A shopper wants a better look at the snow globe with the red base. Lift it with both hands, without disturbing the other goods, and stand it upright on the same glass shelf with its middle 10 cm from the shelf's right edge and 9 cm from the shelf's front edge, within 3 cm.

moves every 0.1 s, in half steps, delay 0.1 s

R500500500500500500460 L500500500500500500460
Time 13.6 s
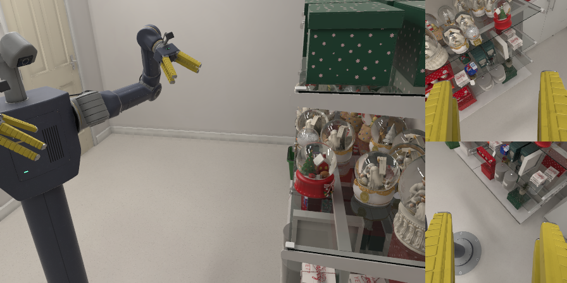C525 R390592450563566541555499417110e348612364 L477584585566556450435510425110e420619665

R514500500507508505460 L510500492494494505460
R539502500516518509460 L524502480485486511460
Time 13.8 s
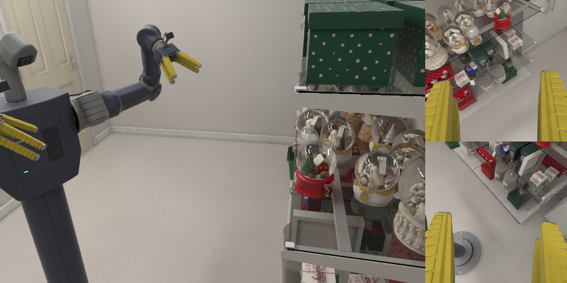C525 R390592450563566541555499416110e348612364 L477584585566556450435509424110e420619665

R572504499523526513500 L544506465479480517500
R596504498523530513460 L560508452476478517460
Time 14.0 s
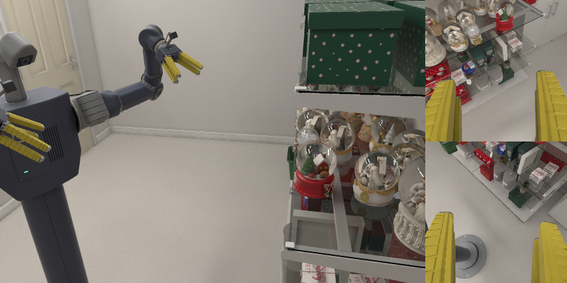C525 R395592450563566540548507413103e350613364 L480584583566557451440501420097e423618664

R610504499524530512460 L569508443476478517464
R618506499525530510470e560520529 L572510443476478517500e564478471
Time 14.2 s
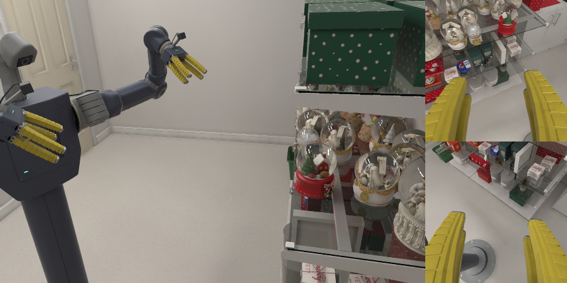C525 R406592450564567539538517409078e354614366 L487585577566557451447490416071e428615662

R618508499525532510500e560522532 L572510443476476517500
R618508499525532510500e559518534 L573510444477476516500
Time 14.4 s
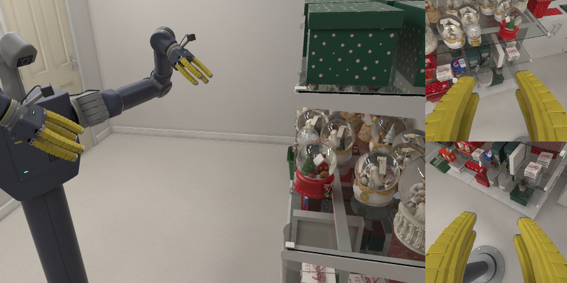C525 R418593450565566538527527408056e360616369 L494586571566557452455479413056e434613660

R616506498523532509500e557518537 L572510443477478516500
R616508498523532509500 L572510443477478516500
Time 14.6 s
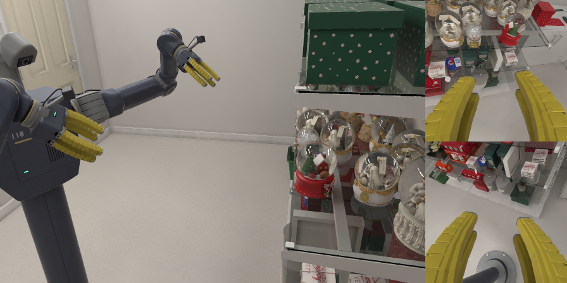C525 R431594450566566537515536408056e367617373 L502587565567557453464469412056e441610656

R616508501523532509500 L573512444475476515500
R618508499524532507500 L573512444475476515500
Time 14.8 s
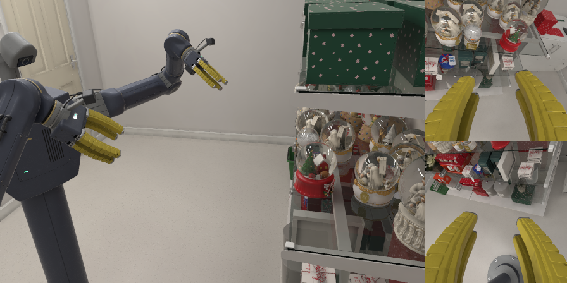C525 R446595450568565534500546411056e376620379 L512589558567557453476457413056e449606651

R618510499525532505500 L573514444474476516500
R618512499526532508500e550510544 L573514444474476516500
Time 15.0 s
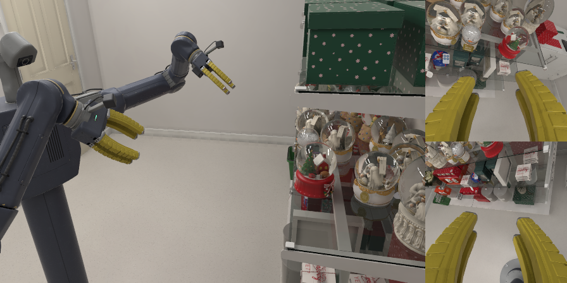C525 R455596450569565533492552415056e379620382 L518590553568557454484451415056e452605649

R615512499524530507500e543498540 L572516445475476515500
R615512499525530505500e539490535 L572516445475476515500
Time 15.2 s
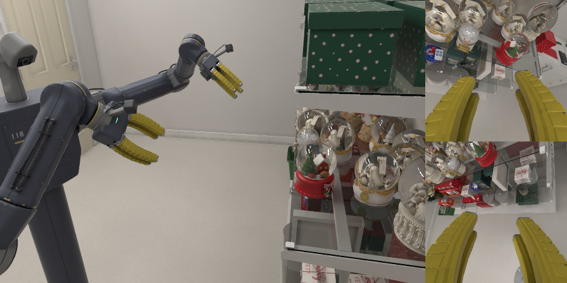C525 R468597450570564531481559422056e384621387 L525592547568558455494442419056e457603644

R616514498525532505500e537484535 L574518446475476515500
R616514498525532505500e539482539 L574520446475476515500
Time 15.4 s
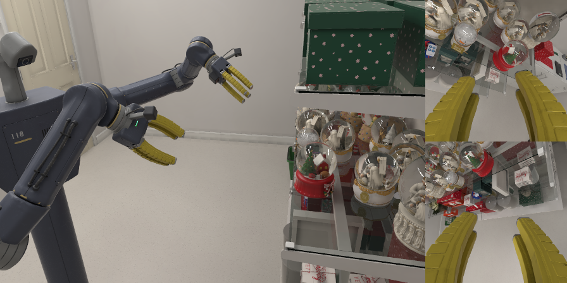C525 R480599450571564530471565430056e388620390 L533593541569558455505435424056e463602639

R616516498525532503500e541484543 L573522448475476515500
R618518499525532503500e542490551 L574522449476476513500
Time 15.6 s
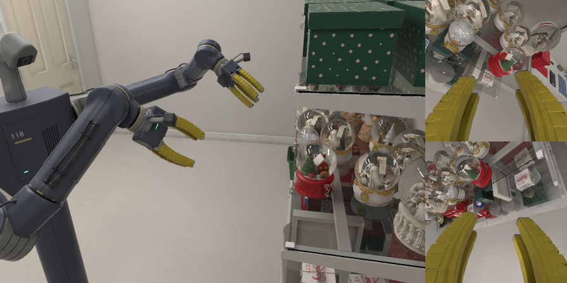C525 R492600450572563528462570440056e392618395 L541596536569558456515430431056e468600634

R615522499527532504500e544488555 L573526451476476513500
R614526501528532502500e544490562 L575528452475476515500
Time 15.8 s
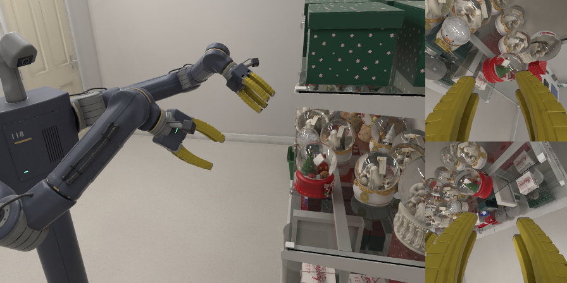C525 R507603450574562525452575455056e400615403 L550599529570558458527424441056e474600625

R613528498526532501500e545486565 L574534454475476515500
R612532500526532501500e544480570 L571536457474476513500
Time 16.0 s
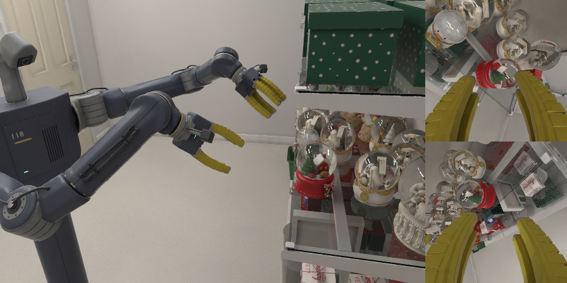C525 R516606450576561523448578465056e402614407 L556601525570558458534422448056e476600622

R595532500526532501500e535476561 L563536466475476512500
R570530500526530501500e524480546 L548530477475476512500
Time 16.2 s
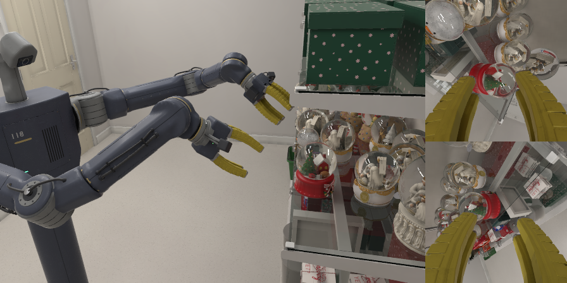C525 R530610450577560520442580482056e409611417 L565606520571558459544419461056e481601614

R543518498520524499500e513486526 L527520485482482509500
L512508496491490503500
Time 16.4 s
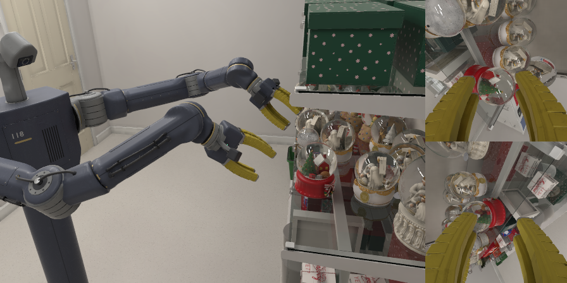C525 R534612450578560518441580491056e410609420 L568608519571558460549418470056e482602612

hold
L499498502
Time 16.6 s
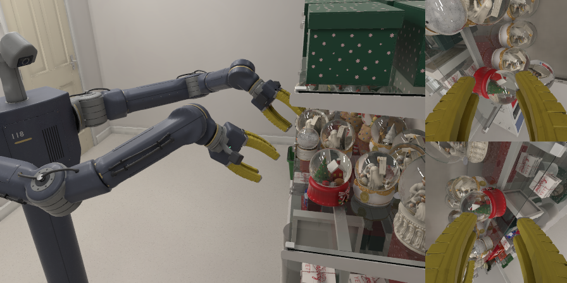C525 R535613450579559517441581495056e410609421 L569609519572557461550418473056e483603611

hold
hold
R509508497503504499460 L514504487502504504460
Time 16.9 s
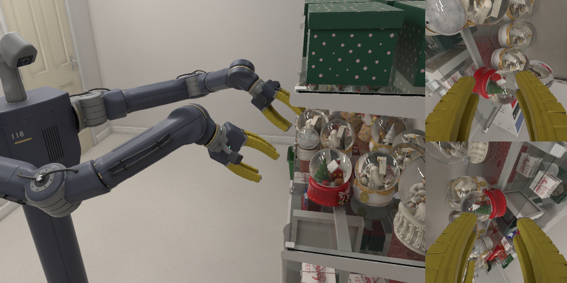C525 R535613450579559517441581495056e410609421 L569609519572557461550418473056e483603611

R519516494506506499460 L531510473504508508460
R530528492507510493460e507516515 L551518458504510508460
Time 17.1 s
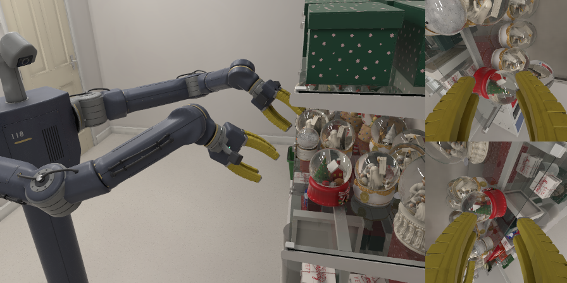C525 R536613450580558516441581496056e410609421 L570609518571558460551419472056e483603610

R536534491508514488500e505520513 L563522451504512505460
R541536490510518485500e506522516 L568530447504512505460
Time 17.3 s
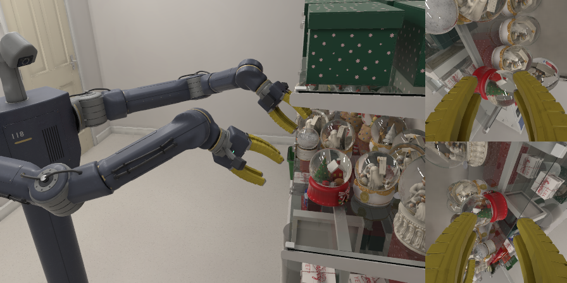C525 R539616449581557515442582500056e411610423 L575611514568561458552421468044e486602604

R544536486511520484460e506522519 L568536447502512504469
R544534486511520481461e507524522 L565540448502512501500
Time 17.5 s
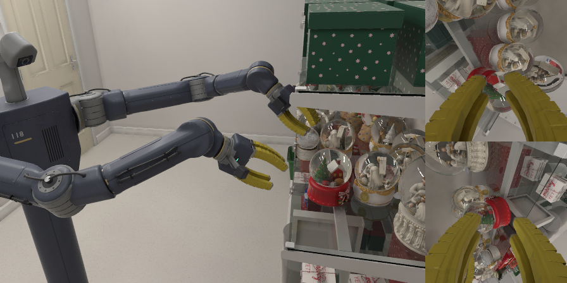C525 R543620448584552512447584506039e412612425 L582614508564563456552422465019e489602596

R544534489509518480500e509526526 L563544451503512499500
R545532492509518477500e512524535 L562552453501514498500
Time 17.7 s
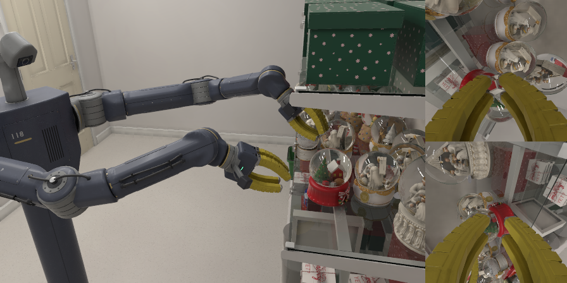C525 R548623446588547508453587514017e413615427 L589618503561564454551423462003e492603587

R545530492507520476500e514522544 L561554455500512500500
R541526494506518477500e515514552 L551550462500506500500
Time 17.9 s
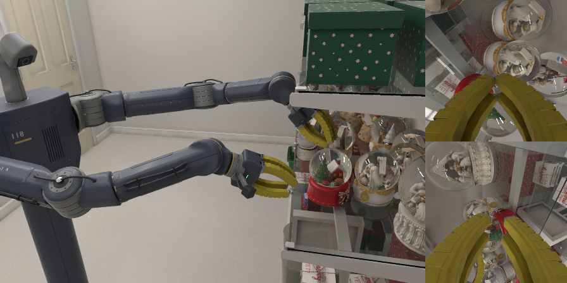C525 R553627445592540504461590519017e414617431 L596623498558565451549424459000e494605577

R537520496505514482500e516506555 L540544467
R527512497503510485500e515500552 L529534476499500497500
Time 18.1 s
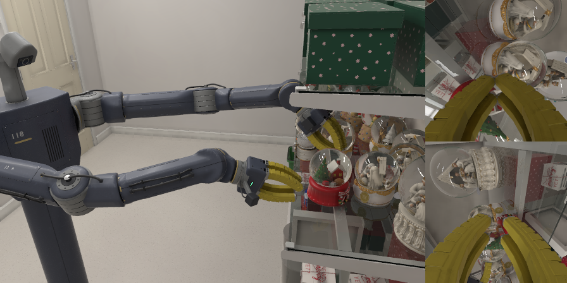C525 R557630445595532498469592524011e415619436 L601629493556565449549424457000e495606567

R520506499502508490500e512498545 L518526481
R510502500502504494500e508498527 L510514492
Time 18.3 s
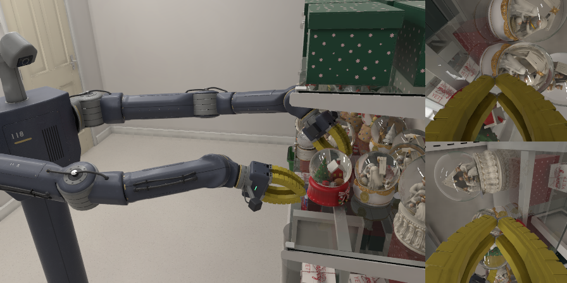C525 R560631445596527495475593526000e417619442 L604632490556565448548424457000e495607560

R503500502e502498511
hold
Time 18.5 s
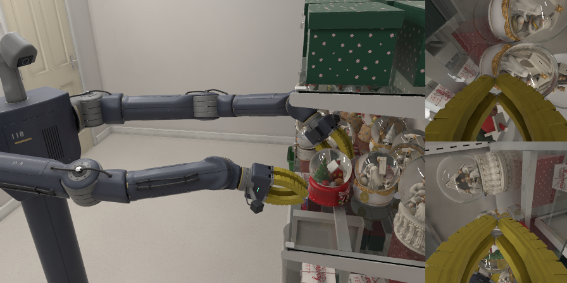C525 R561632445597525494478594528000e418618445 L606634489557564449548423457000e495608558

L500500500
L498500499
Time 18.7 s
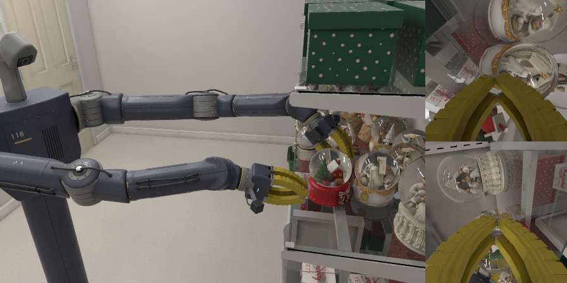C525 R561632444597525494478594527000e418618445 L606634489557564449548423457000e495608558

L495500494
L491500489
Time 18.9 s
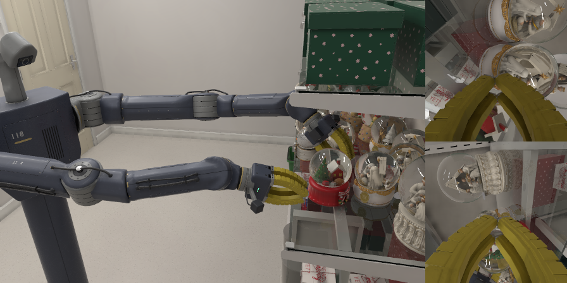C525 R561632445597525494478594527000e418618445 L605634489557564449548423457000e495608558

L487500484
L482500480
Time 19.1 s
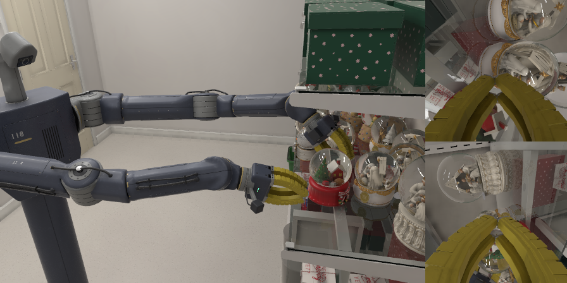C525 R561632444597525494478594527000e418618445 L605634488557564449548423457000e495608559

L477500474
L472498466
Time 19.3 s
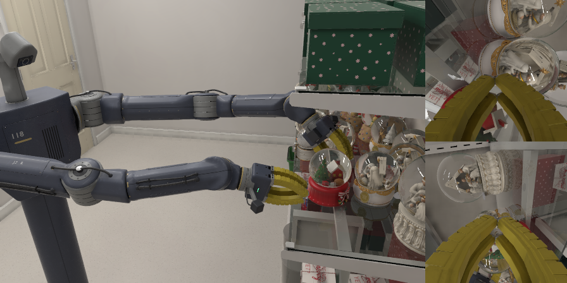C525 R561632445597525494478594527000e418618445 L603634487557564449548423457000e495609560

L469498464
R500500500 L467498463
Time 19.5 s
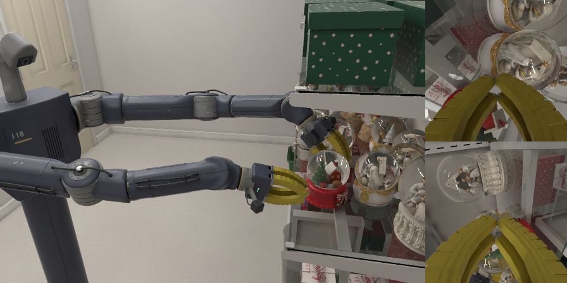C525 R561632444597525494478594527000e418618445 L600634483557564449548423457000e495609561

L466498462
L466498462
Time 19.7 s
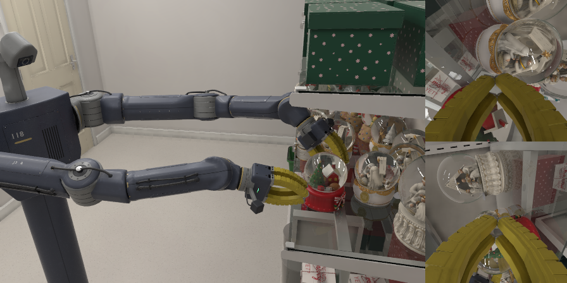C525 R561632445597525494478594527000e418618445 L597634480557564449548423457000e495610562

L467498463
L467498463
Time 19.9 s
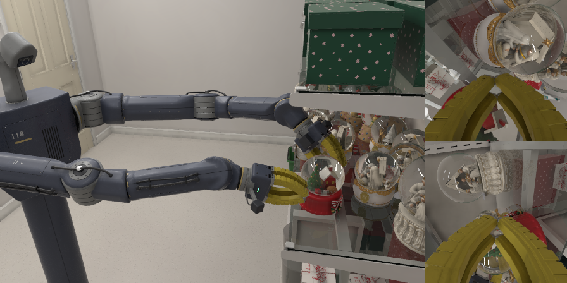C525 R561632445597525494478594527000e418618445 L594634477557564449548423457000e495610562

L469500464
L470500467
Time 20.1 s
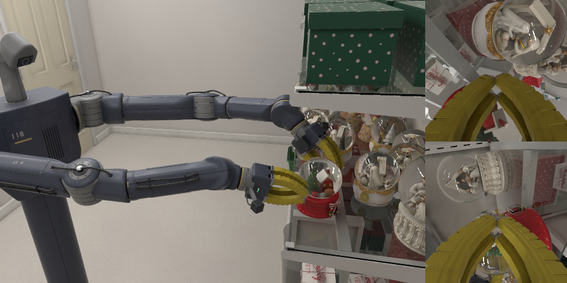C525 R561632445597525494478594527000e418618445 L591634473558564449548423457000e495610562

L473498469
L471498465
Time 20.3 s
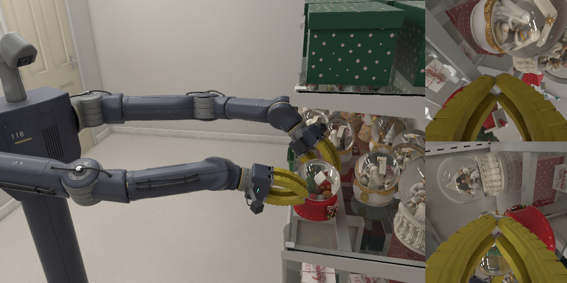C525 R561632443597525493478594527000e418618444 L589634471558564450548423457000e495610562

L471498465
L471500465
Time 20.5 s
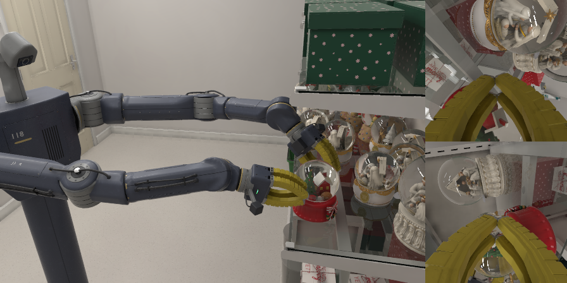C525 R561632442597525493477594527000e417619443 L588634470558564450548423458000e495610562

L474498467
hold
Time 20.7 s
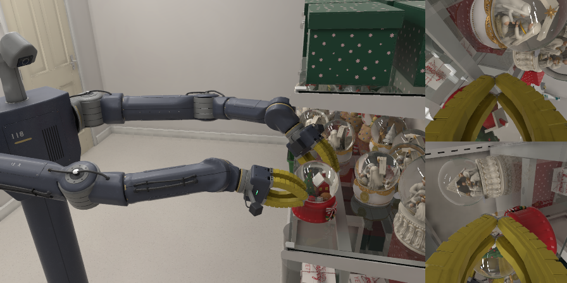C525 R560632441597525493477594527000e417619442 L587634470558564450548423458000e495610562

hold
R509490526 L477490470
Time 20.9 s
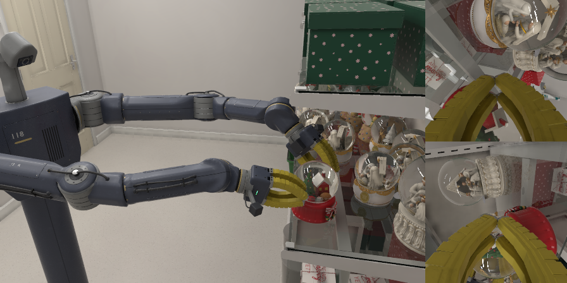C525 R560632441597525494477594527000e417619441 L587634470558564450548423458000e495610562

R509478526 L477478470
R511456527e509464526 L477458470
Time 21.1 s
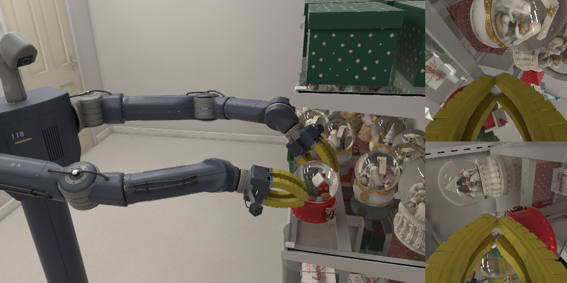C525 R560632441596526494477593527000e417619441 L587634470558564450548423458000e495610562

R510438531e509454526 L478440472
R509434533e511456527 L478436472
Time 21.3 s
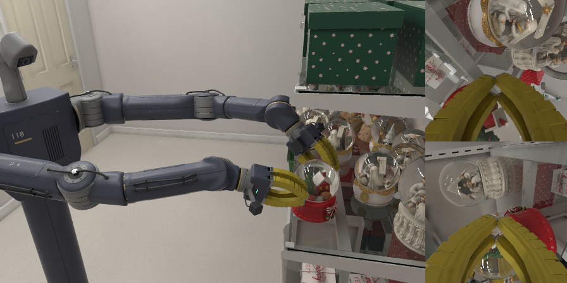C525 R560629440596526493477593527000e417617440 L587631469558564450548424457000e495608561

R510444531 L478446472
R510462531 L479464474
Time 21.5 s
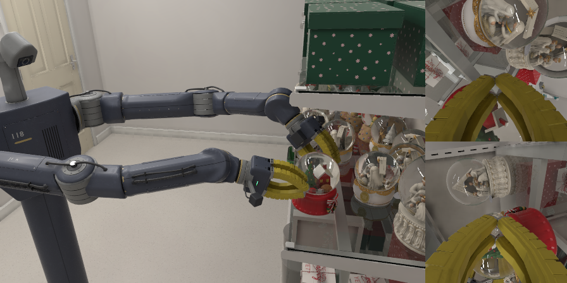C525 R560622440596526493477593527000e417611440 L587625469558565450549424457000e495604560

L479480474
hold
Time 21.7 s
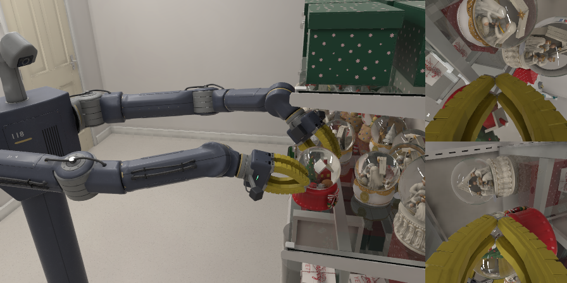C525 R560620440596526493477593527000e417610440 L587622469558565450549424458000e495603560

hold
R507490517501502496500 L479488456499506502500
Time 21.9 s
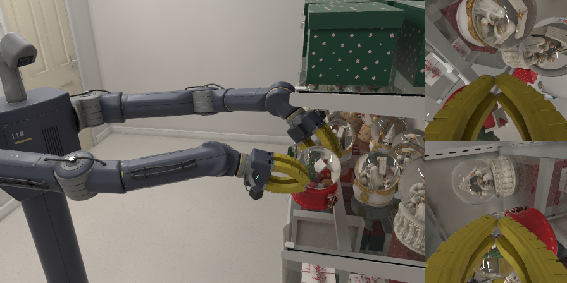C525 R560620440596526493477593527000e417610440 L587622469558565450549424457000e495603560

R507488497501504496500 L480488435499510502500
R507488473502508497500 L482488407498512499500
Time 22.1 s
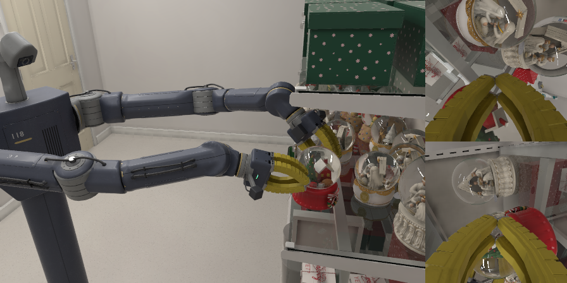C525 R560620440596526492477594527000e417610440 L587622468558565450548424457000e495603558

R506490460502510497500 L482490393498514499500
R507510466501512496500 L481508397498516499500
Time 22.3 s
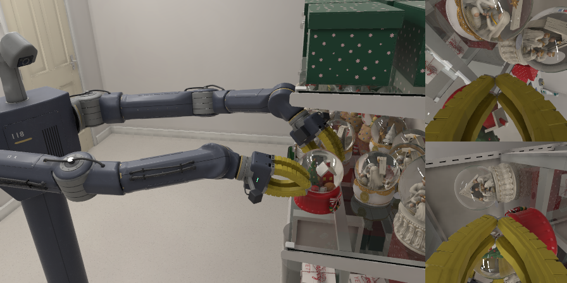C525 R560620432596526488478593528000e417610439 L588622459556565448547424455000e494602546

R506530477501512496500 L479530410497516501500
R507538505501508496500 L480540437497514501500
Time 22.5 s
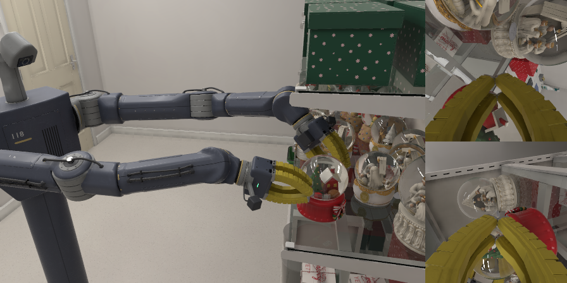C525 R559623425595526484480594529000e417612439 L588625452553565445544424453000e493604538

R508532523501506496500 L479534456497512501500
R509522533 L477524470
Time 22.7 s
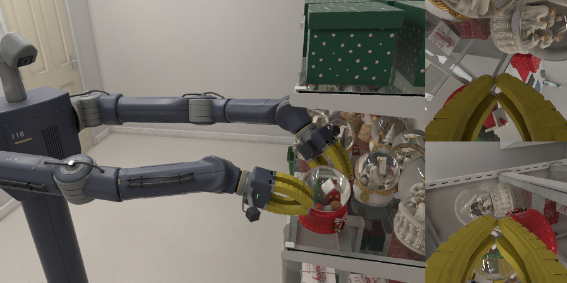C525 R559627423595525481481594529000e417613439 L589629449552565444543424452000e493605537

R510514534 L477516474
R510508531 L475510473500506500500
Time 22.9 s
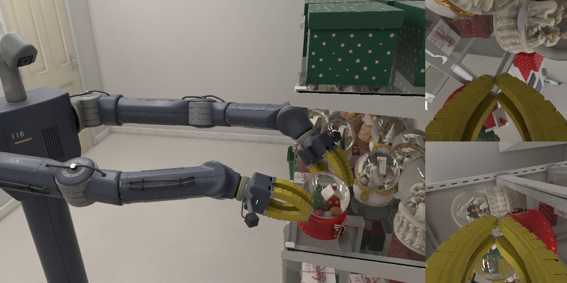C525 R559630423595525479481594529000e417615440 L589632449551564443543423452000e492607536

R509502533 L475504473
L474504470
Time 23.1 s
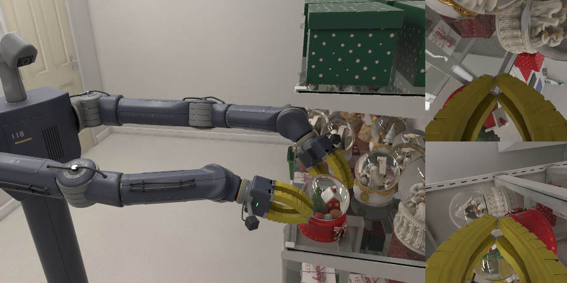C525 R559632423595525480482594529000e417616440 L589634449551564443542423452000e493608537

hold
L474502470
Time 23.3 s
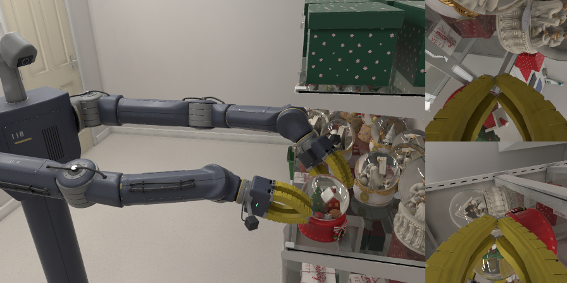C525 R559632423595525480482594530000e417616440 L589634449551564443542423452000e493608537

R509502528
hold
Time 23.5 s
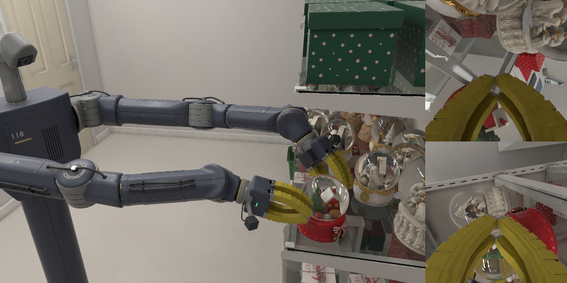C525 R559632424595525480482594530000e417616440 L589634449551564443542423452000e493608536

R509500528 L476502471
R503494524e500490500 L484502477
R491498516e489490460 L493502485
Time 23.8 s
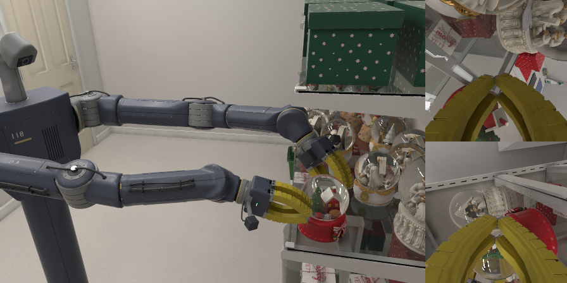C525 R559632424595525480482594530000e417616440 L589634449551564443542423452000e492608536

R480502508e481494440 L505500496
R472500498503500499540 L514498512500500500540
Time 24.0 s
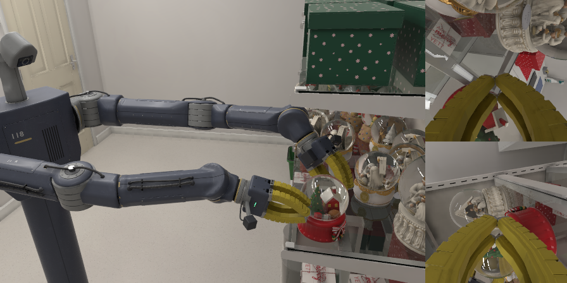C525 R558632424595524480482594529000e415615434 L589634448550564442542423451000e492608535

R464490492504500505540 L509486528500500500540
R453476497504498512540 L493472541500500500540
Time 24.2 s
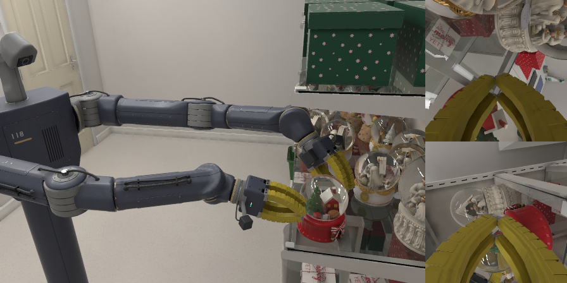C525 R555632424595524480483594530000e413615428 L590634449549564441541423451000e492607534

R434456508504496519540 L470452554500500500540
R418444513505496525540 L453442567500500500540
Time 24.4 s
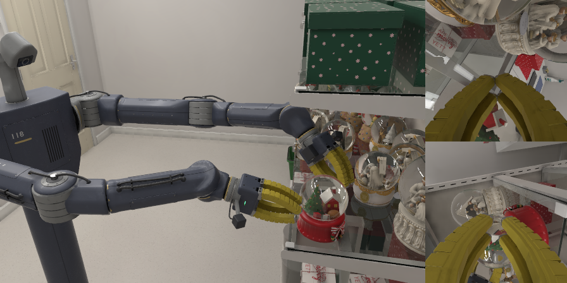C525 R550629424594528480479593531017e410613420 L590631453550564441541423451004e493607540

R410436518505494528540e451406427 L444436571500500500540
R409436522505492528540e451402441 L441434571499500502540
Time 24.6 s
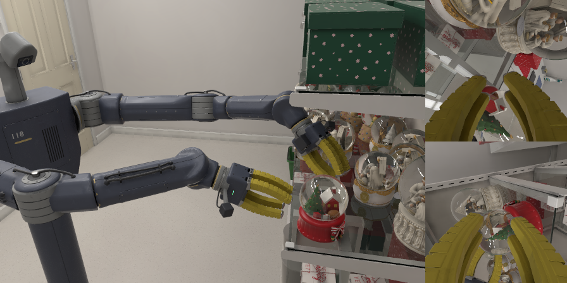C525 R542624425592535482472590532044e405605411 L585625459550564442541423451029e495606553

R409436522505488528540e451406451 L439434567501502503540
R414438523505486525538e452416460 L441436564501502503540e492466589
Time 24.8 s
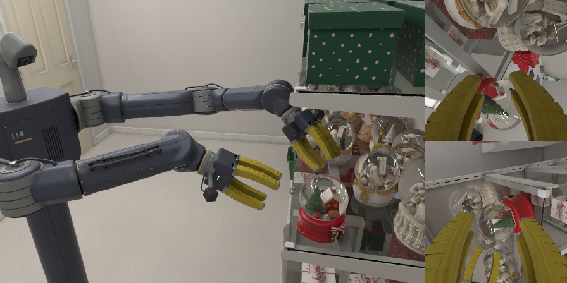C525 R533617427589544485463587533071e400595404 L579618467551564442541423451045e495603565

R430446520504486519500 L452448552499502502540
R448462515501488513500 L464462538499502502540
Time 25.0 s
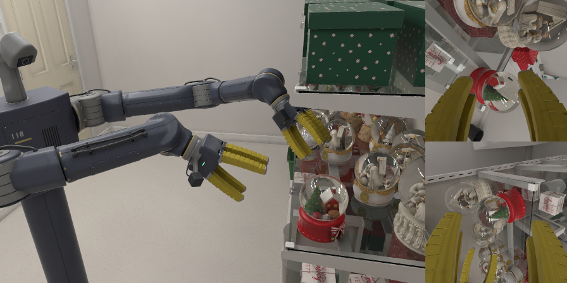C525 R523610429585551489454583532098e395586400 L573612473550564442541423451070e494600574

R474482509500492507500 L482480519
hold
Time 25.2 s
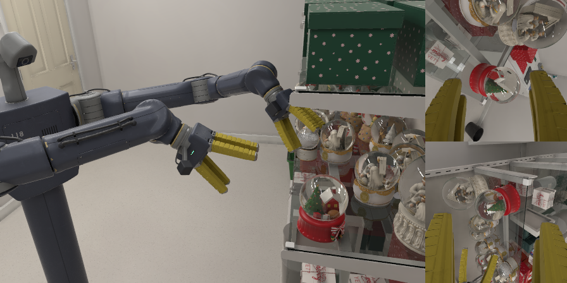C525 R518606431583555493449581530109e391582397 L568608478550564441541423451097e493598580

R500498500 L500500500502500501500
hold
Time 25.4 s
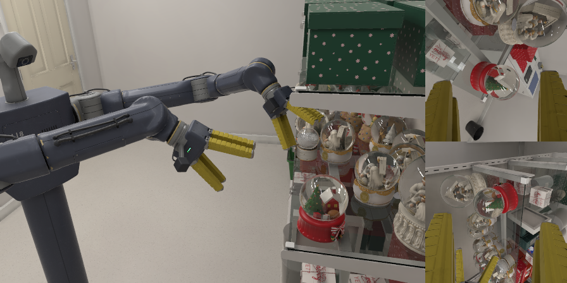C525 R516605431583556494448580529109e391581397 L568606478550564441541423451110e493598581

hold
hold
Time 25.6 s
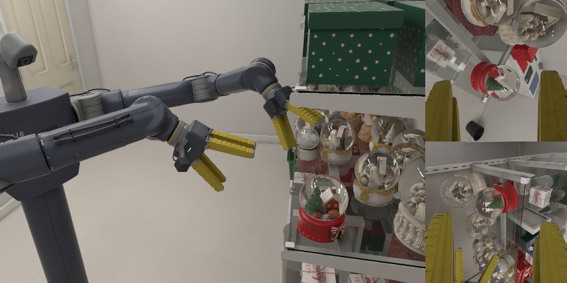C525 R517605431583556494448580529110e391581397 L568607479550564442541423451110e493598581

hold
hold
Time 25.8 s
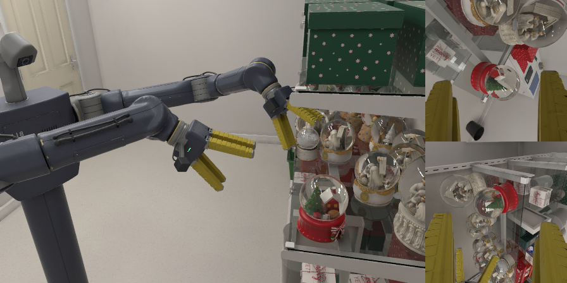C525 R517605431583556494448580529110e391581397 L568607479550564442542423451110e493598581

hold
hold
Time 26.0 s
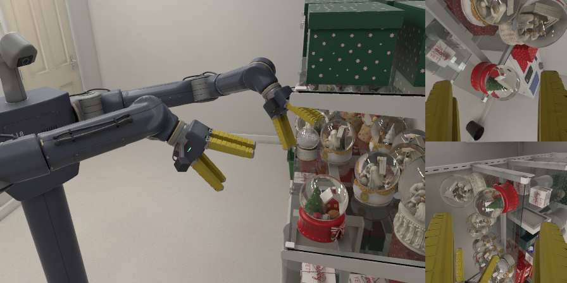C525 R516605431583556494448580529110e391581397 L568607479550564442542423451110e493598581

hold
hold
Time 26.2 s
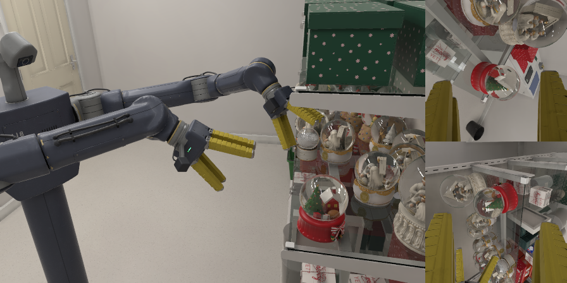C525 R517605431583556494448580529110e391581397 L568607479550564442542423451110e493598581

hold
hold
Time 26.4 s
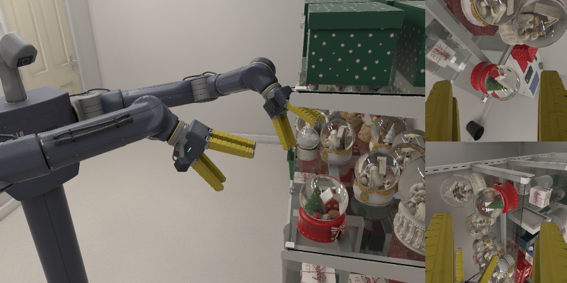C525 R517605431583556494448580529110e391581397 L568607479550564442542423451110e493598581

done
